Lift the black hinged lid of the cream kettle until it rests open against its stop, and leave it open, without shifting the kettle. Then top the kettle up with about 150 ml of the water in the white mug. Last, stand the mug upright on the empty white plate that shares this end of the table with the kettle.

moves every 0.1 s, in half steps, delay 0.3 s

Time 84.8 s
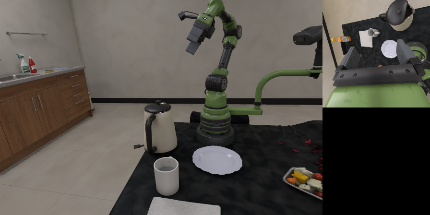C519 R530501436443576469507542590094

hold
R488516501506502501500
R472540499513506500500
R453566501523508500500
R441582506527510499500
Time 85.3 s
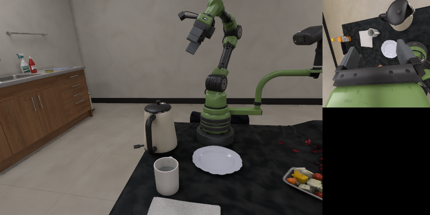C519 R530501436443576469507542590094

R435590510530512499500
R434594513530512499500
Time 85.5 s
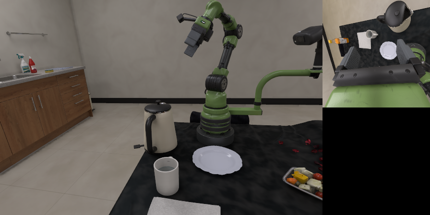C519 R527506436443578473509538592094

R432594517530510499500
R433592522527508499500
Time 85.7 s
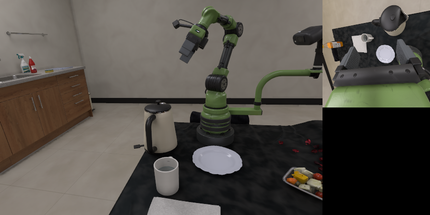C519 R522513436442580482512530595094

R434592526526508497500
R435590530523506497500
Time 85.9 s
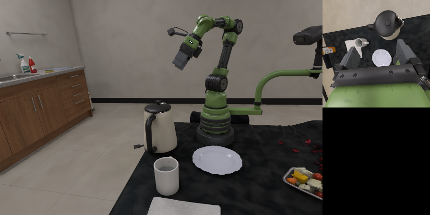C519 R516521438442581492516521597094

R441584528520504497500
R448572525515502496500
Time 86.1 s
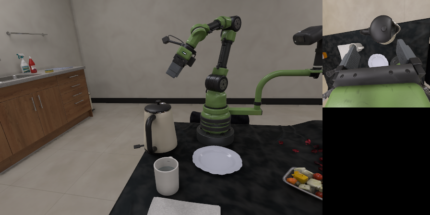C519 R510530439442582500518513598094

R465550517
R482526509
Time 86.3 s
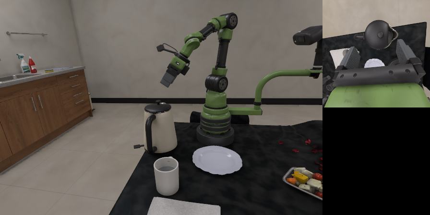C519 R504538442443582507520505598094

R494508502501500502500
hold
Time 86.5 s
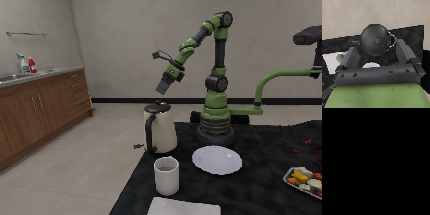C519 R499544444444582511521501598094

hold
hold
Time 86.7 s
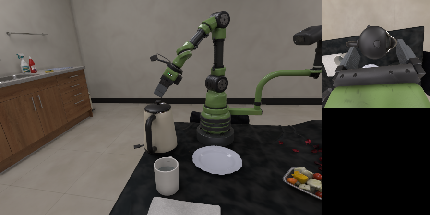C519 R498546445444582511521500598094

R498502501500500500470
R490516503500502500500
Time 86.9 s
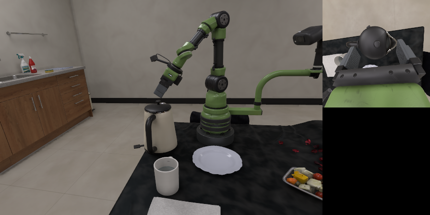C519 R498546445444582512521500598094

R484530505500502500460
R479538506500502500474
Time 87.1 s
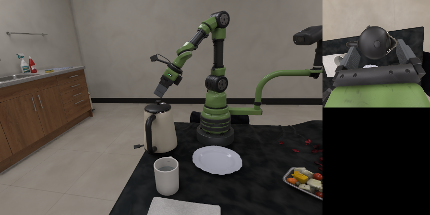C519 R498546445444582512521500598093

R479538506500502500500
R479536506
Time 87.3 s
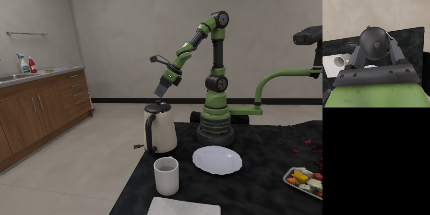C519 R497547445444582512521500598054

R481532505
R487522503
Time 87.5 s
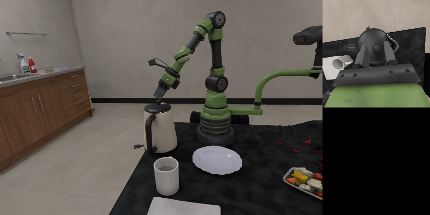C519 R495551445444582512522500598038

hold
hold
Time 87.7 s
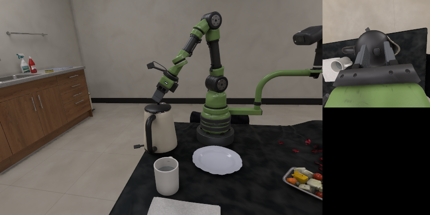C519 R493554446444582513522500598038

R500500500500500500482
hold
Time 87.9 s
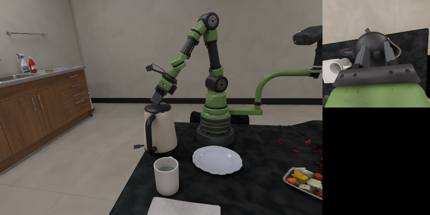C519 R492556446444582513522500597038

hold
R500500500
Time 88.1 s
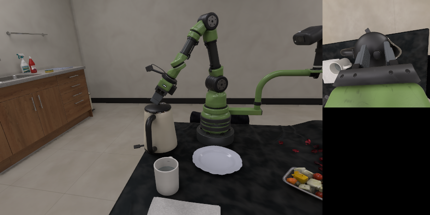C519 R492556446444582513522500597038

R500500500503500500500
R499494498510500503495
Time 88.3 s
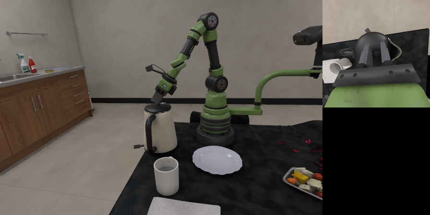C519 R492556446444582513522500598023

R498488497519500505500
R498482494530498509500
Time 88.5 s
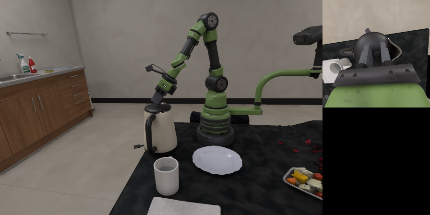C519 R492556446444582513522500598023

R497478490536498510500
R496474488539496510500
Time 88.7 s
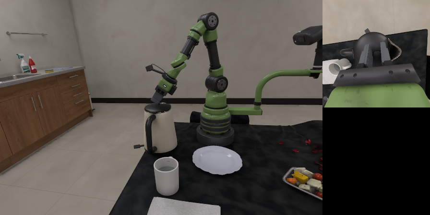C519 R492556446444581515522497597023

R496474485540494509500
R495474484542494508500
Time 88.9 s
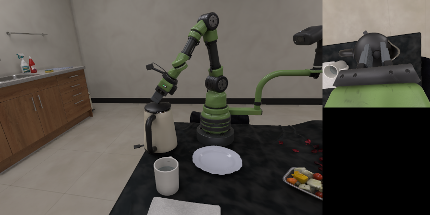C519 R492554445441578523522488597023

R494476482541492506500
R492478481541492504500
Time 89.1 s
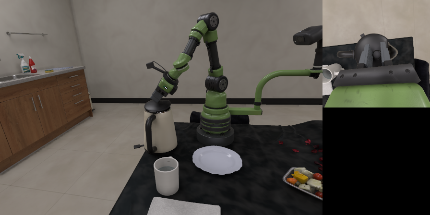C519 R492552444439573532522477595023

R493480478542492502500
R493480478541492501500
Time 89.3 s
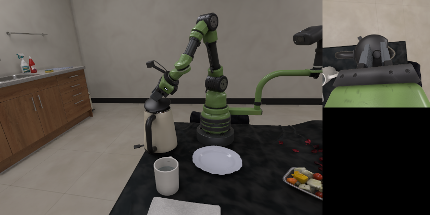C519 R491550443436566540520465591023

R492482476542492498500
R492484476540492496500
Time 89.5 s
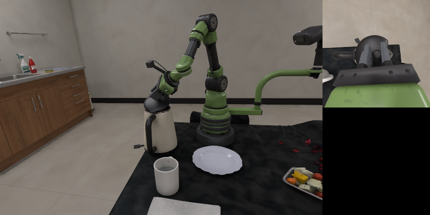C519 R491548441435560546519454587023

R490486475542492495500
R491488472541492494500
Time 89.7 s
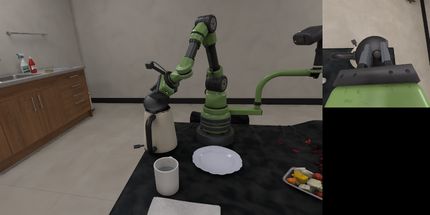C519 R490546439434553552517443580023

R491490472539492492500
R491492472541494491500
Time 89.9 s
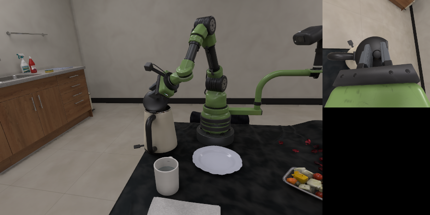C519 R489545437433547557514432572023

R491494472540494489500
R491498472540496489500
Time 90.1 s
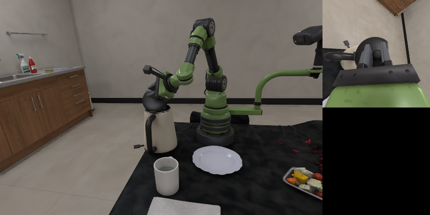C519 R489543434433541562511423563023

R491500472539496488500
R491502472539496488500
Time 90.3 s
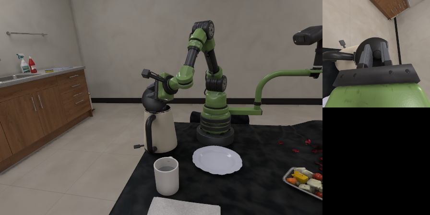C519 R488543432433534566508415553023

R491504472539498488500
R492504476534498489500
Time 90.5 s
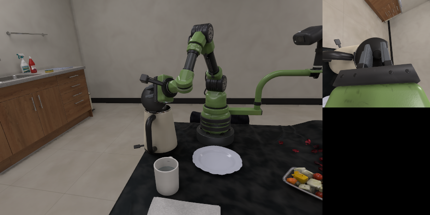C519 R487542429433528569505409542023

R492504481525500490500
R496504488513500495500
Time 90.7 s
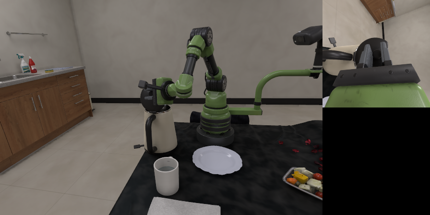C519 R486542427434522571501405530023

R498502494506500498521
hold
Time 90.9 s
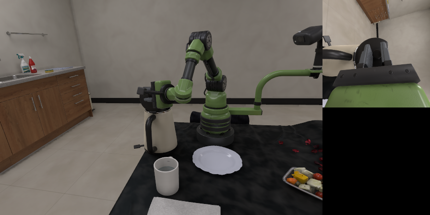C519 R486543425434516573497402519023

hold
hold
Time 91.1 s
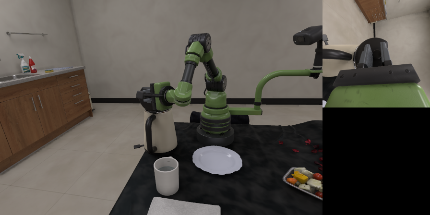C519 R485543424435514574496401515023

hold
hold
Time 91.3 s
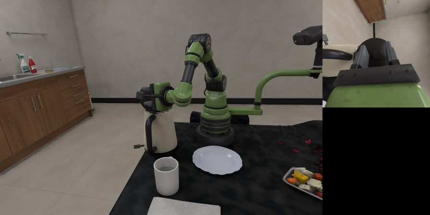C519 R485543424435514574496401515044

R505500481494502505500
R512500460484506512500
R519504447468514525500
R521508448454520538503
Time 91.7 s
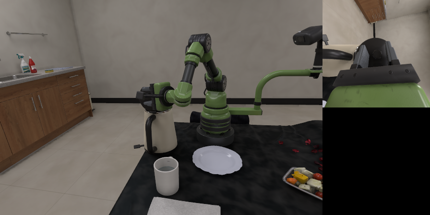C519 R485543424434514574496401515044

R521514456443526550500
R519516462438530554509
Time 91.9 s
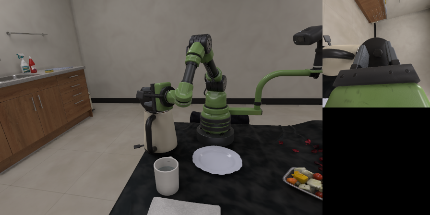C519 R486543421435515574499402519044

R519520465436532555500
R517524464437532556507
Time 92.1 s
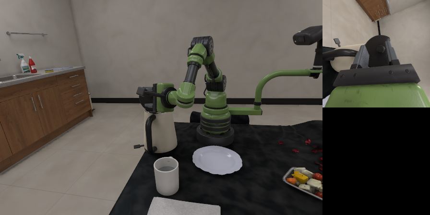C519 R488544416438518576510405531045

R517528464440534557500
R519528462440534557508
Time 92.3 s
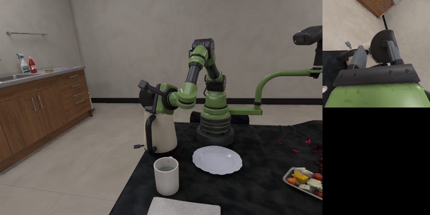C519 R490545412441523577528416546054

R520530464440536557500
R522530463440536557508
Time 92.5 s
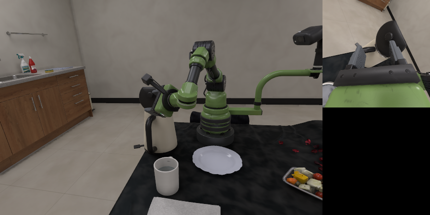C519 R492547409445529578546433558061

R523530464440538557500
R523528464442540556508
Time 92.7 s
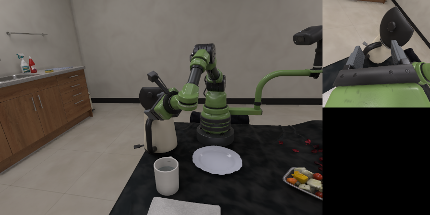C519 R493550406447534578563454562069

R524528466443542557500
R524528466445544556509
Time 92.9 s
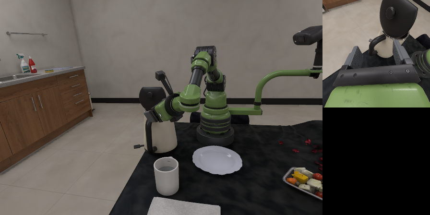C519 R495552403450539577576477561077

R524526469445546556500
R524526469446546555500
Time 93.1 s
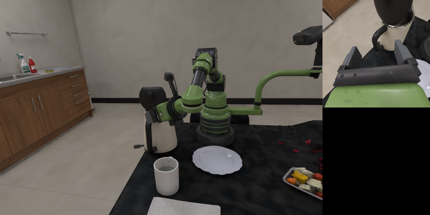C519 R497555400452545575585502553085

R524526466446548555500
R523526464446548555500
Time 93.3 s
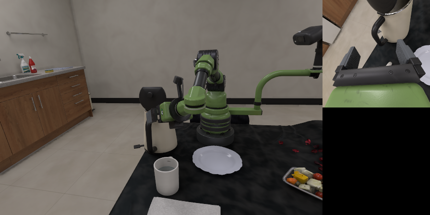C519 R500557397453549573588525539094

R522526463446548555500
R520526461448550553500
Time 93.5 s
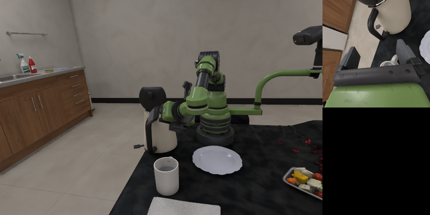C519 R502560394455554571587545521094

R519526460448550553500
R519528460448552553500
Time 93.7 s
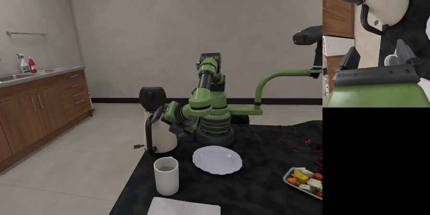C519 R504562391456558568580561500094

R519528460447552552500
R516530459447552552500
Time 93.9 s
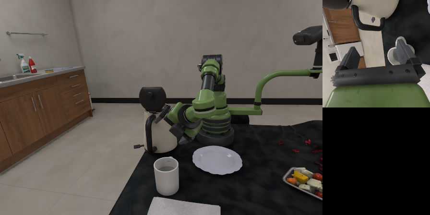C519 R506564387456562565567571478094

R514532459445552550500
R512534457447552549500
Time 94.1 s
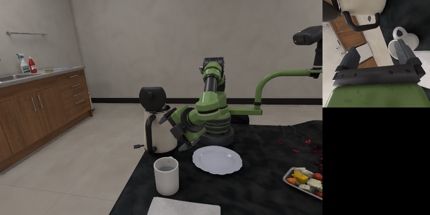C519 R508567384456565562550575457094

R509536460447552549500
R509540463449552548500
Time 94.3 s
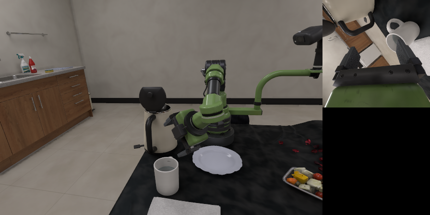C519 R509569380455568558529573438094

R506544465447552546500
R503546468447552546500
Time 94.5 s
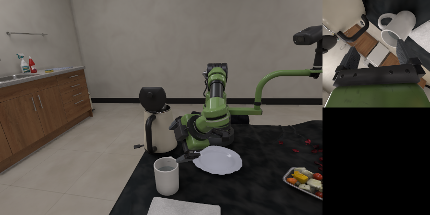C519 R510572376453570554508564424094

R499548473450550544500
R497550480455546540500
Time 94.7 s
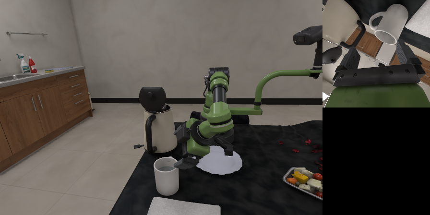C519 R511576373451571551486551415094

R493548488463536531500
R491542495473526521500
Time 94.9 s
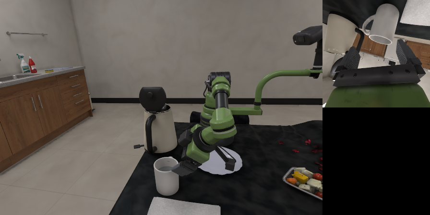C519 R511580370449572547466533412094

R492528499484514512500
hold
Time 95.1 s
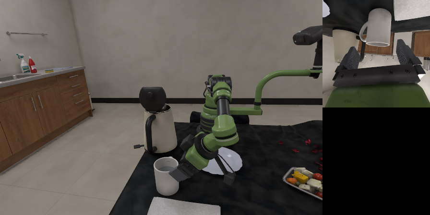C519 R511584368447572544450516415094

R499504498498502501500
R500500500
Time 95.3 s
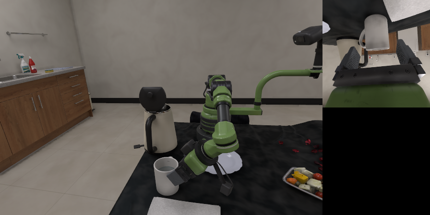C519 R511588368445572543442504419094

hold
hold
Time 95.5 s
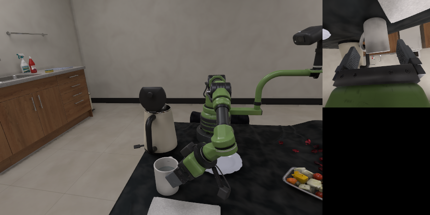C519 R510590368445572542440500420094

R487520510
R476538521
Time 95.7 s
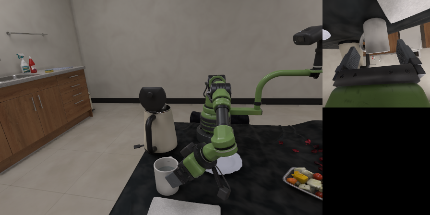C519 R510590367445572542439500420094

R469550529
R473550527
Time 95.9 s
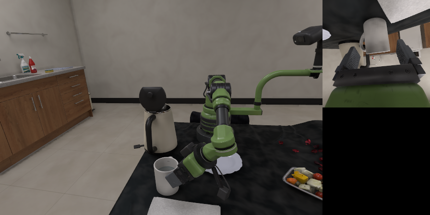C519 R510590368445572542439500420094

R476544521
R480536516
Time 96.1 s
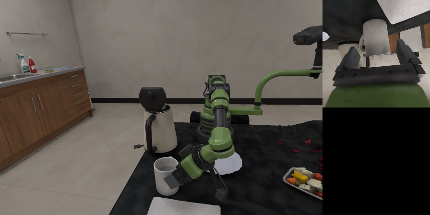C519 R508593369445572542439500420094

R486524511
hold
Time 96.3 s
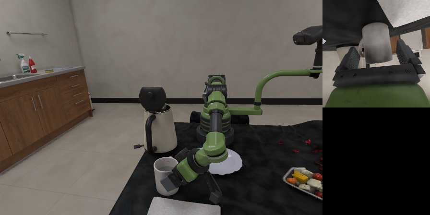C519 R505597372445572542439500421094

hold
R500500500500500500460
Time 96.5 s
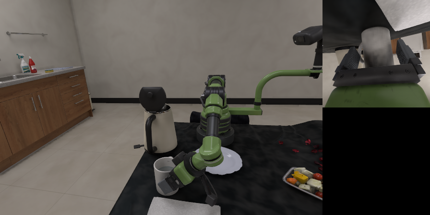C519 R503601373445572542439500420094

R500500500500500500460
R502500499500500500460
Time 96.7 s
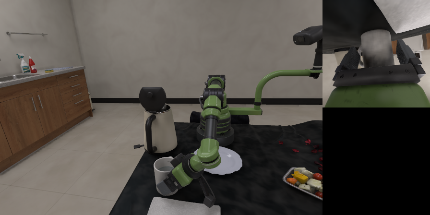C519 R503602374445572542439500420094

R502500499500500500490
R502500499500500500490
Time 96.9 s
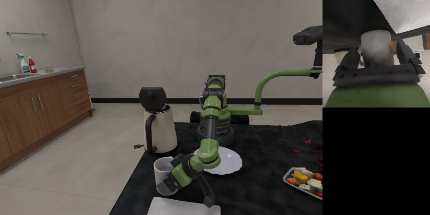C519 R503602374445572542439500420086

R500500500500500500490
hold
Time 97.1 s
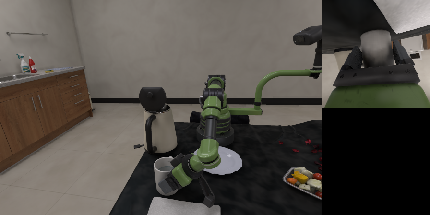C519 R503602374445572542439500420077

hold
hold
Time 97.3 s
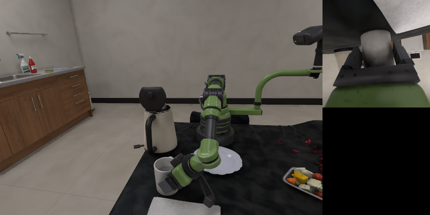C519 R503602374445572542439500420077

hold
R502478503500498500500
R506456508
R511428514500496497500
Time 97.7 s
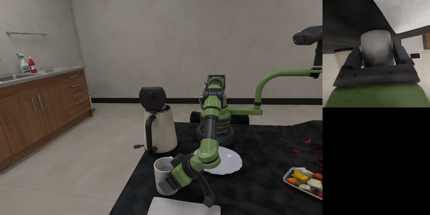C519 R503602374445572542439500420077

R520412525502494496500
R524404537503490495500
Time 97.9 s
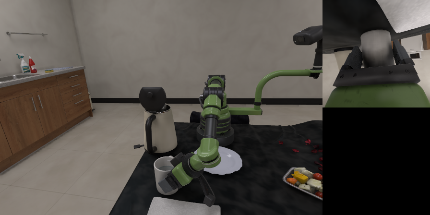C519 R503601374445572542440500420077

R528402546503488495500
R530402555502488493500
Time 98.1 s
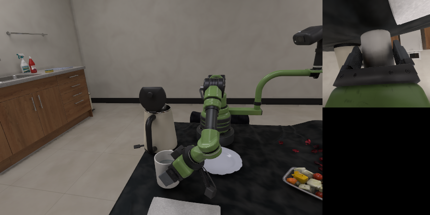C519 R504594376445573541441501419077

R534402563499486493500
R535402571499486493500
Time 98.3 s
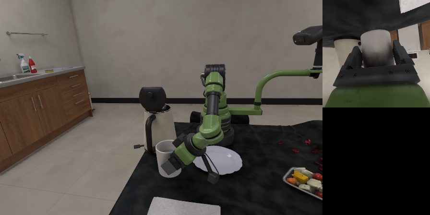C519 R506586379445574540444502417077

R537404577498484491500
R537410583499484488500
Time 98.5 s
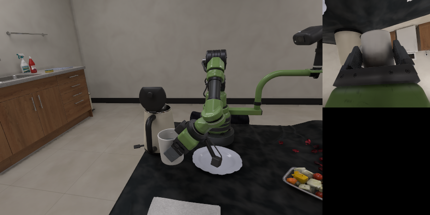C519 R509578384445575537447504415077

R539414589497482487500
R540420593498482484500
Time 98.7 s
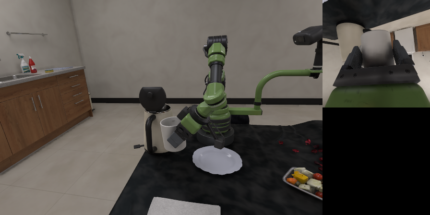C519 R512569390445577534452504413077

R541428595495482481500
R538440597494482477500
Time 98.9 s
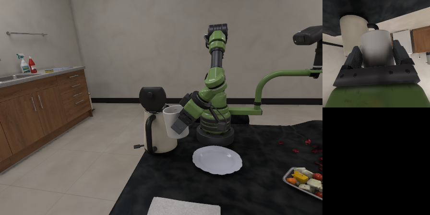C519 R515561397447579530457505410077

R532450597493480472500
R525464590493480472500
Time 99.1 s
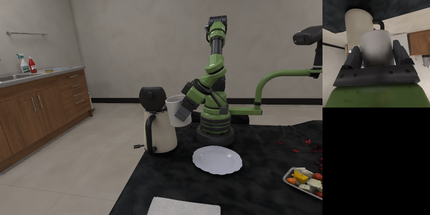C519 R519554406449582526462506408077

R517476580495482474500
R509486569496484478500
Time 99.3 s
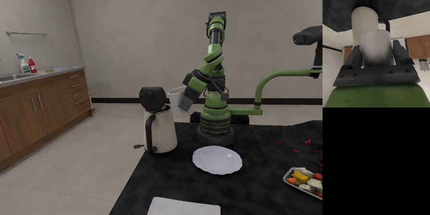C519 R522549414454586521468506405077

R500494558497486480500
R492502552496486482500
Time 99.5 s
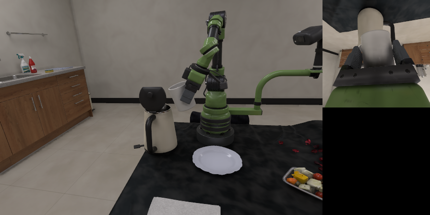C519 R524547422461591516475506403077

R487508548496486482500
R482510545496486482500
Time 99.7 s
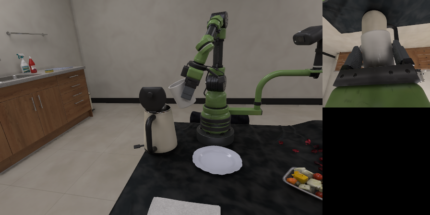C519 R524546428467593513480507402077

R479512544498488484500
R476514541497488487500
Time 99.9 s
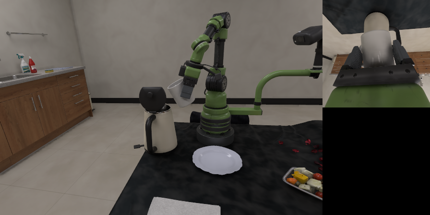C519 R524546433472595511484506401077

R477514538497490487500
R484510525498492491500
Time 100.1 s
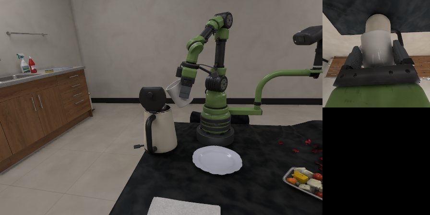C519 R522548437477597508489506401077

hold
hold
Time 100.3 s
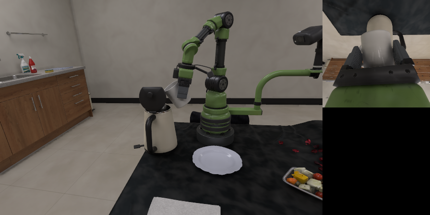C519 R520549440481598507493505400077

hold
hold
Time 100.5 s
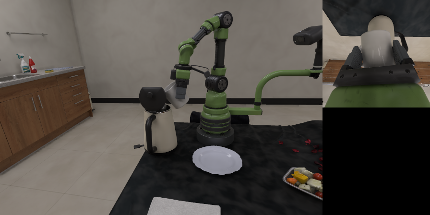C519 R519550443484599506495505400077

hold
hold
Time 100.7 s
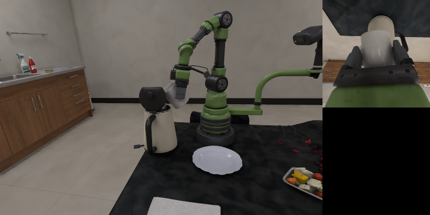C519 R518550443484599506495505400077

hold
hold
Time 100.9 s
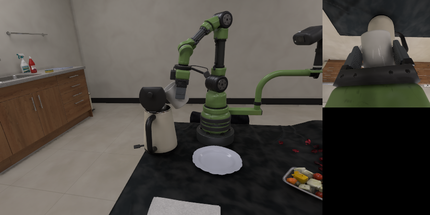C519 R518550443484599506495505400077

hold
R500498500500500490500
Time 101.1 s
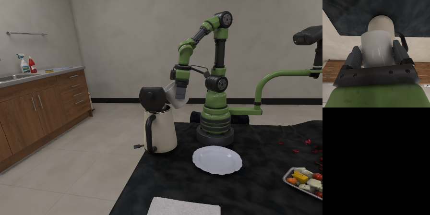C519 R518550443484599506495505400077

R503498500502500476500
R501498502500500464500
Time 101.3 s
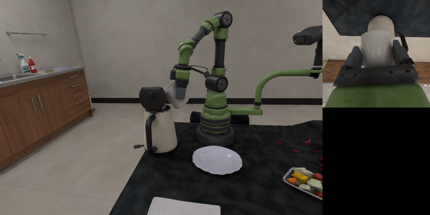C519 R518550443484599506495505400077

R500496500501500459500
R497492500501500456500
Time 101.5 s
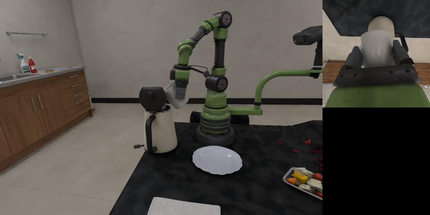C519 R518550443488599506496505400077

R496486498501500456500
R494484499500500462500
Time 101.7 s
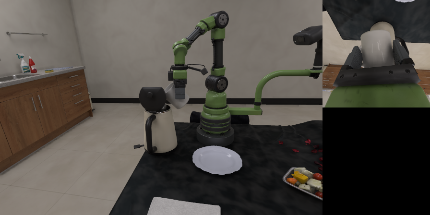C519 R519550443500600506496506400077

R494482499499500470500
R496484501500500477500
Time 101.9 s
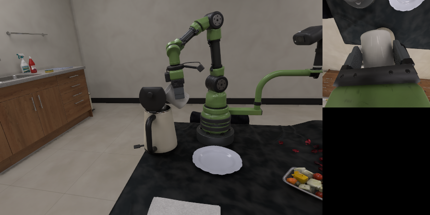C519 R519550443514599507497507400077

R496486501501500482500
R496488501501500482500
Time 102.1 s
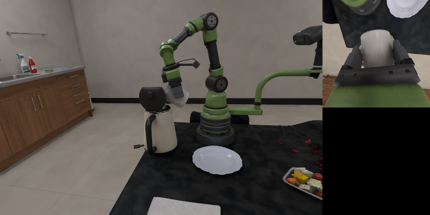C519 R518548443525597507498507400077

R494488499501500482500
R494488499501500482500
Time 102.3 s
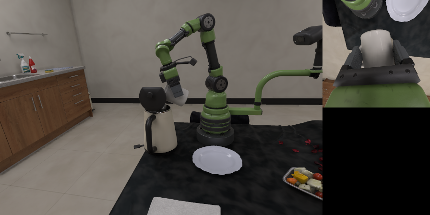C519 R518547443532595507499507400077

R494488499499500483500
R494488499499500483500
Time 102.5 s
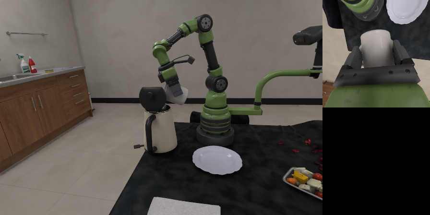C519 R517546443537593507499508400077

R493488501501500482500
R493488501501500482500
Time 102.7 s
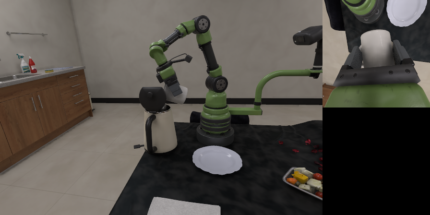C519 R517545443542590507499508400077

R493486501501500482500
R494488499501500482500
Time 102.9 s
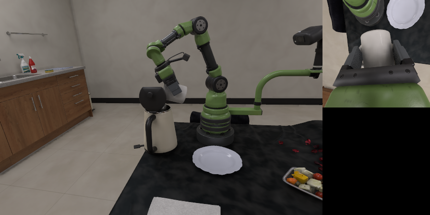C519 R516544443547588507500508400077

R494490499500500484500
R497494500501502489500
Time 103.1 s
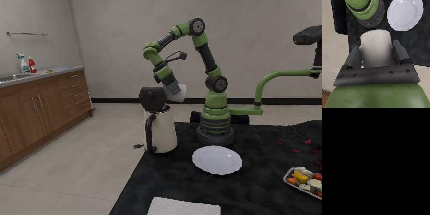C519 R516543443552585507500508400077

hold
R500498500500500500500
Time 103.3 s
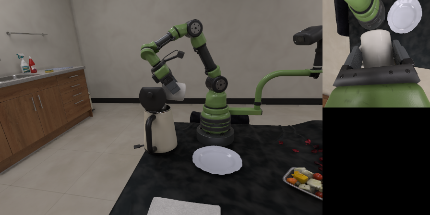C519 R515542443557582507501508400077

R500500500500498503500
R506508501500500516500
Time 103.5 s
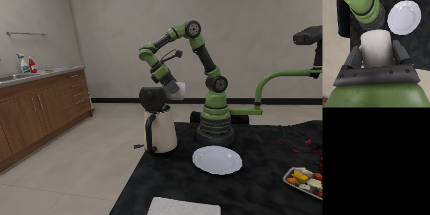C519 R515542443560580507501509400077

R510516500499500531500
R513522500499500541500
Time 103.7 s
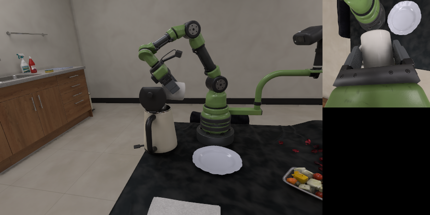C519 R515542443559580507501509400077

R513524500500500546500
R512526499500500546500
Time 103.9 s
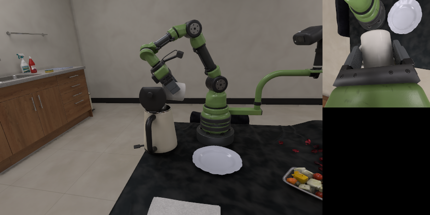C519 R515543443555583507500508400077

R510526500499500544500
R507520499500500538500
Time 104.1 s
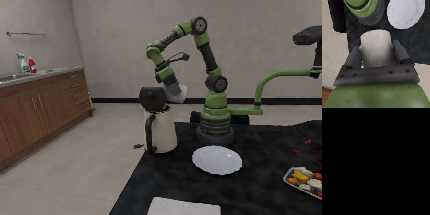C519 R517545443544590507500508400077

R506514501499500531500
R502506499500500520500
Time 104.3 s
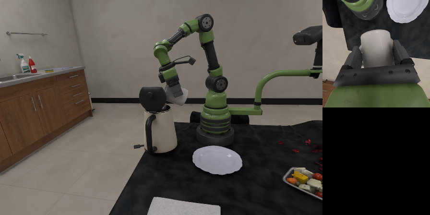C519 R518548443530595507499508400077

hold
R500498500500500503500
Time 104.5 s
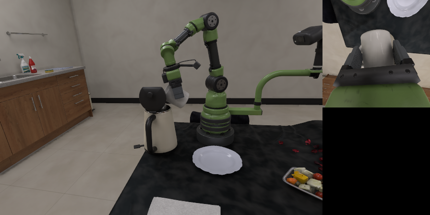C519 R518550443519598507498507400077

hold
hold
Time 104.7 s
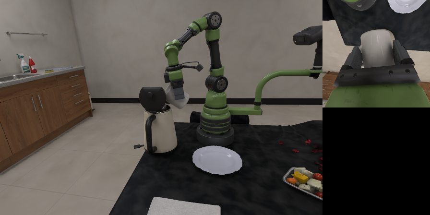C519 R519550443513599507497507400077

hold
hold
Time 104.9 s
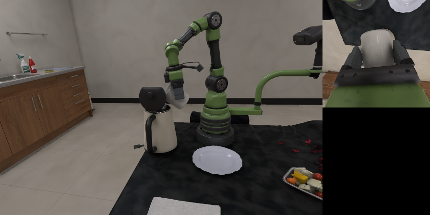C519 R519550443513599506497507400077

hold
hold
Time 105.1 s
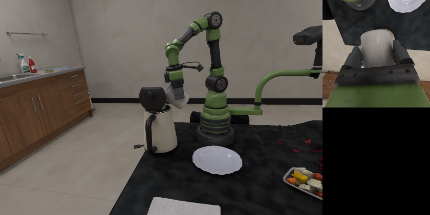C519 R519550443513599506497507400077

hold
R509500488505504509500
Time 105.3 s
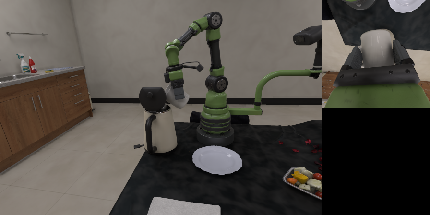C519 R519550443513599506497507400077

R517502476508506517500
R524504469508508524500
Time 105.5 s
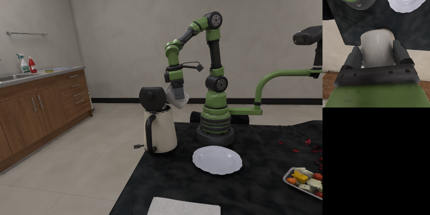C519 R519550443513599506497507400077

R527506469508508524500
R527508469508508524500
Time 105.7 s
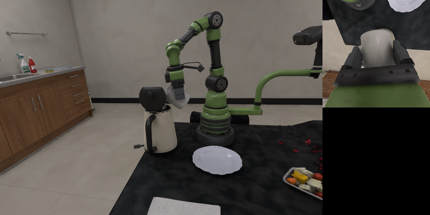C519 R519551442510599508496508400077

R525508470507506522500
R522508470506506523500
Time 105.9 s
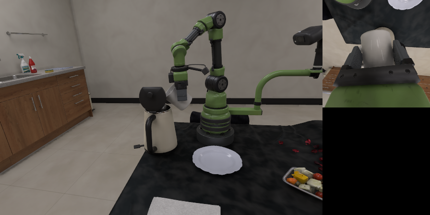C519 R522551439503599510493511401077

R521508471504508522500
R519510470504508522500
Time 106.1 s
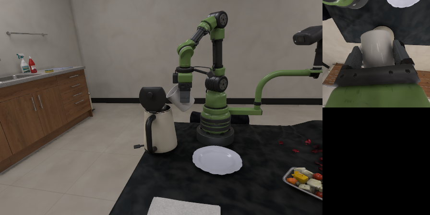C519 R524552436496599513489513401077

R518512471504506522500
R517512469504506522500
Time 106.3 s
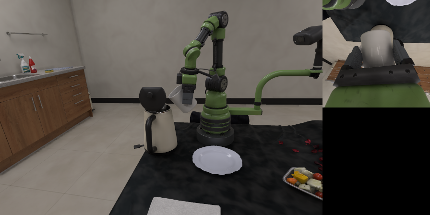C519 R526553434489598515487514402077

R517514469503506523500
R517516469503506523500
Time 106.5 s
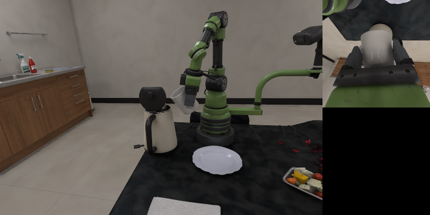C519 R528554431482597517484514402077

R517520469503506523500
R518524468502506522500
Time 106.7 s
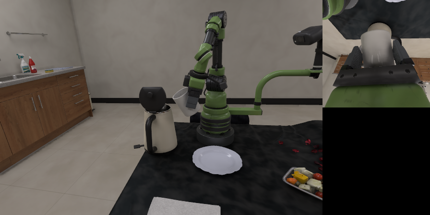C519 R529555428476595519481514403077

R520530467502508522500
R526536465502508522500
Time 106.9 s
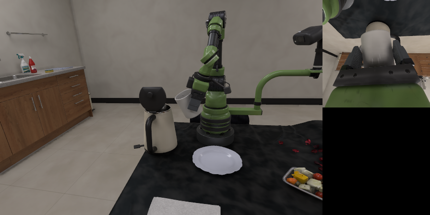C519 R531557426469593520478514403077

R530542464503508520500
R539552462502508519500
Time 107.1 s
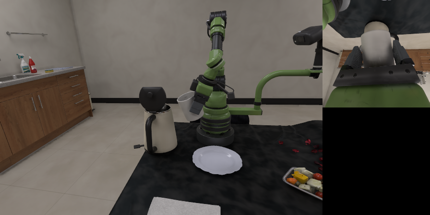C519 R532559423464591521476513404077

R545564460502508519500
R552578457502508522500
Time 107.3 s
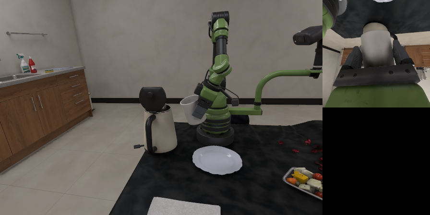C519 R535563420458588523473512405077

R558590457500510523500
R558598460497510525500
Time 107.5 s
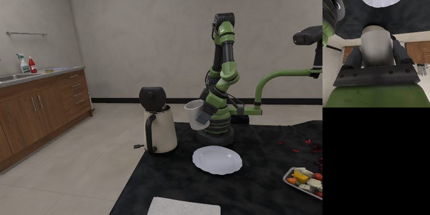C519 R538568416453585525470511405077

R555598467497510525500
R544588476496506521500
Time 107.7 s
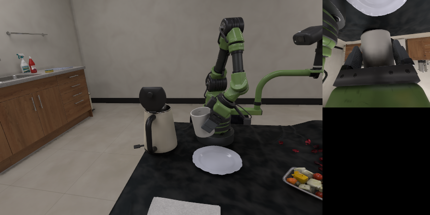C519 R543575412448581526467509406077

R532572485497504515500
R517544492497502510500
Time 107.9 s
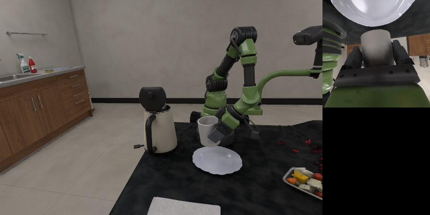C519 R548584409443577527463506407077

R506520498
hold
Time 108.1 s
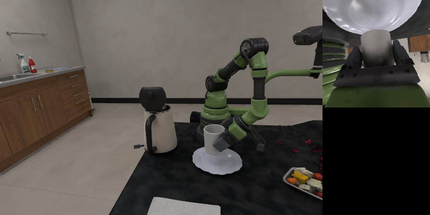C519 R552591407438574527461502408077

hold
hold
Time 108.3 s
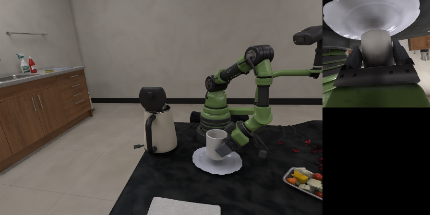C519 R553595406436572527461500408077

R500500500
R502506499
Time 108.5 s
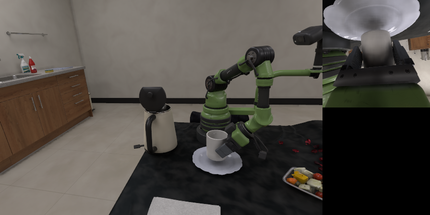C519 R553596406436572527461500408077

R502510499
R500512500
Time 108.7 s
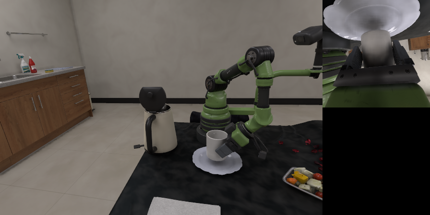C519 R553596406436572527461500408077

R498512501
R498512501
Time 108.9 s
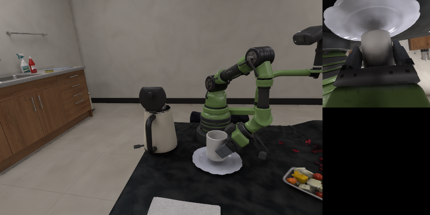C519 R553596406436572527461500408077

R500512500
R500512500
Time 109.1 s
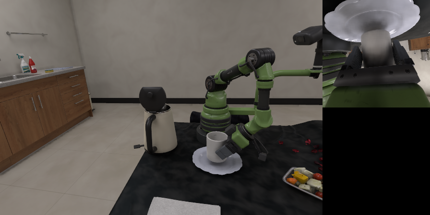C519 R553598406436572527461500408077

R500512500
R502512499
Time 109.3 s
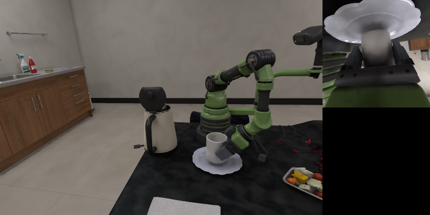C519 R553599406436572527461500408077

R502512499
R500512500
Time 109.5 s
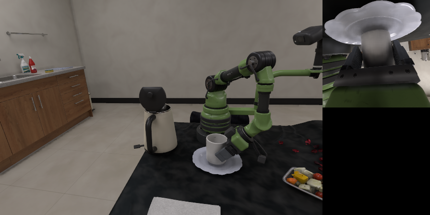C519 R553600406436572527461500408077

R500498500
hold
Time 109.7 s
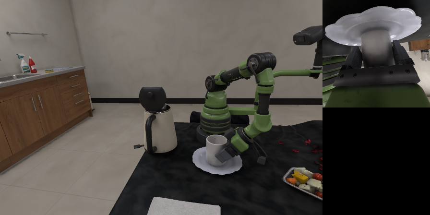C519 R553601406436572527461500408077

hold
hold
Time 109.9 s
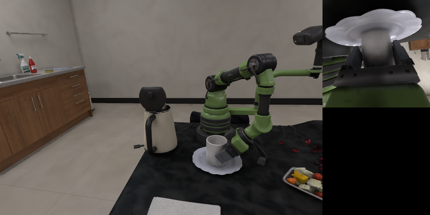C519 R553601406435571528461500408077

hold
hold
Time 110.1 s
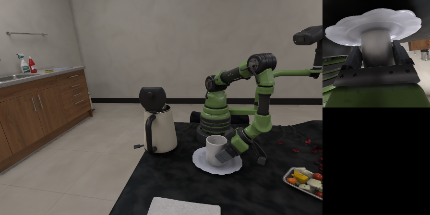C519 R553601406436572527461500408077

R500500500500500500517
hold
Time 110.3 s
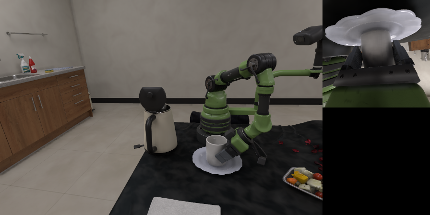C519 R553601406436572527461500408077

hold
hold
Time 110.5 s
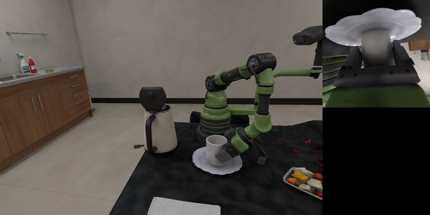C519 R553601406436572527461500408079

R500498500
R506474498
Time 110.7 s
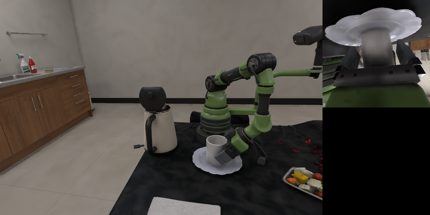C519 R553601406436572527461500408094

R512446496
R521416491
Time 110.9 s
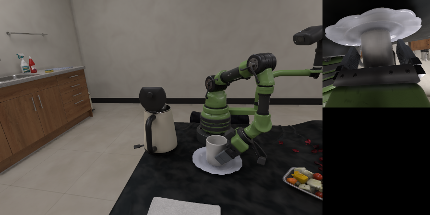C519 R553601406436572527461500408094

R526400488
R530402487
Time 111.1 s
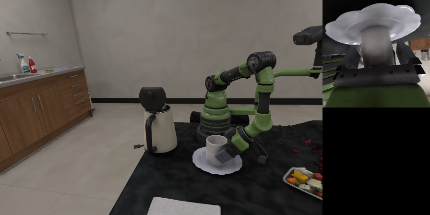C519 R554599406436572527461500408094

R529416488
R521446491
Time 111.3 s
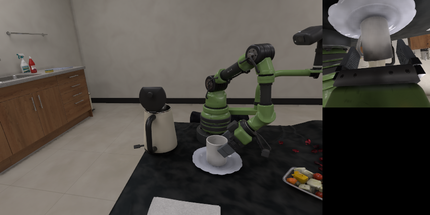C519 R555591405436572527461500408094

hold
hold
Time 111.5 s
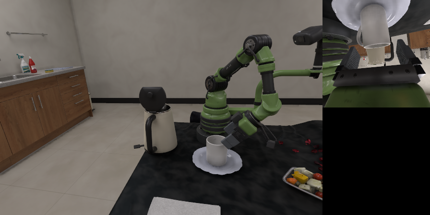C519 R558582404436572527461500408094

hold
R500500500
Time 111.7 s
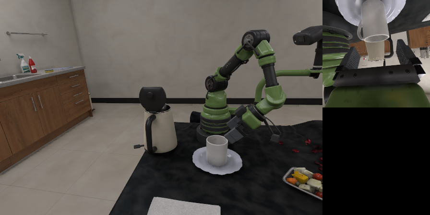C519 R560578403436572527461500408094

hold
hold
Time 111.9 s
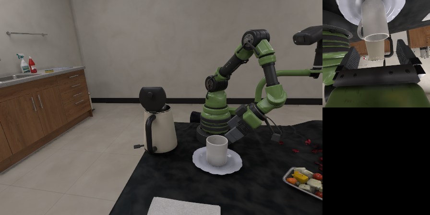C519 R560577403436572527461500408094

hold
hold
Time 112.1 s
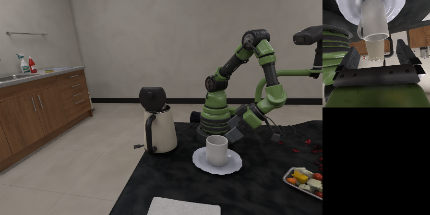C519 R560577403436572527461500408094

hold
hold
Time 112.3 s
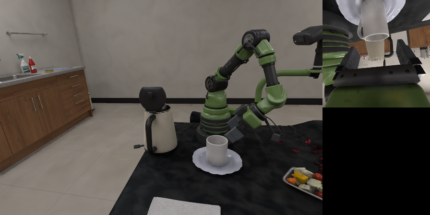C519 R560577403436572527461500408094

hold
hold
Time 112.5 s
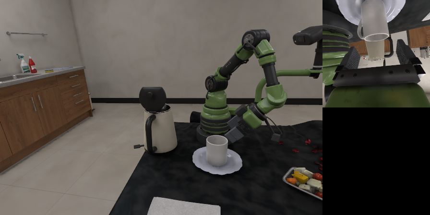C519 R560577403436572527461500408094

hold
hold
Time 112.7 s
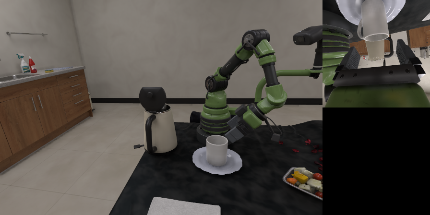C519 R560577403436572527461500408094

hold
hold
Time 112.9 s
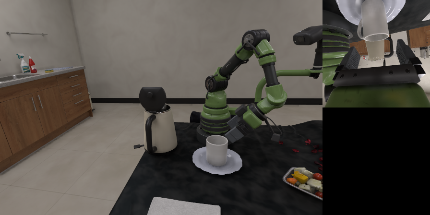C519 R560577403436572527461500408094

hold
hold
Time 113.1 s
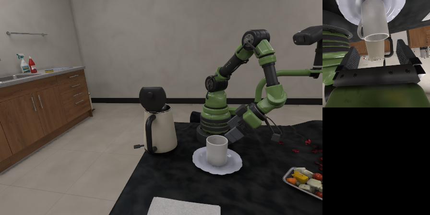C519 R560577403436572527461500408094

done
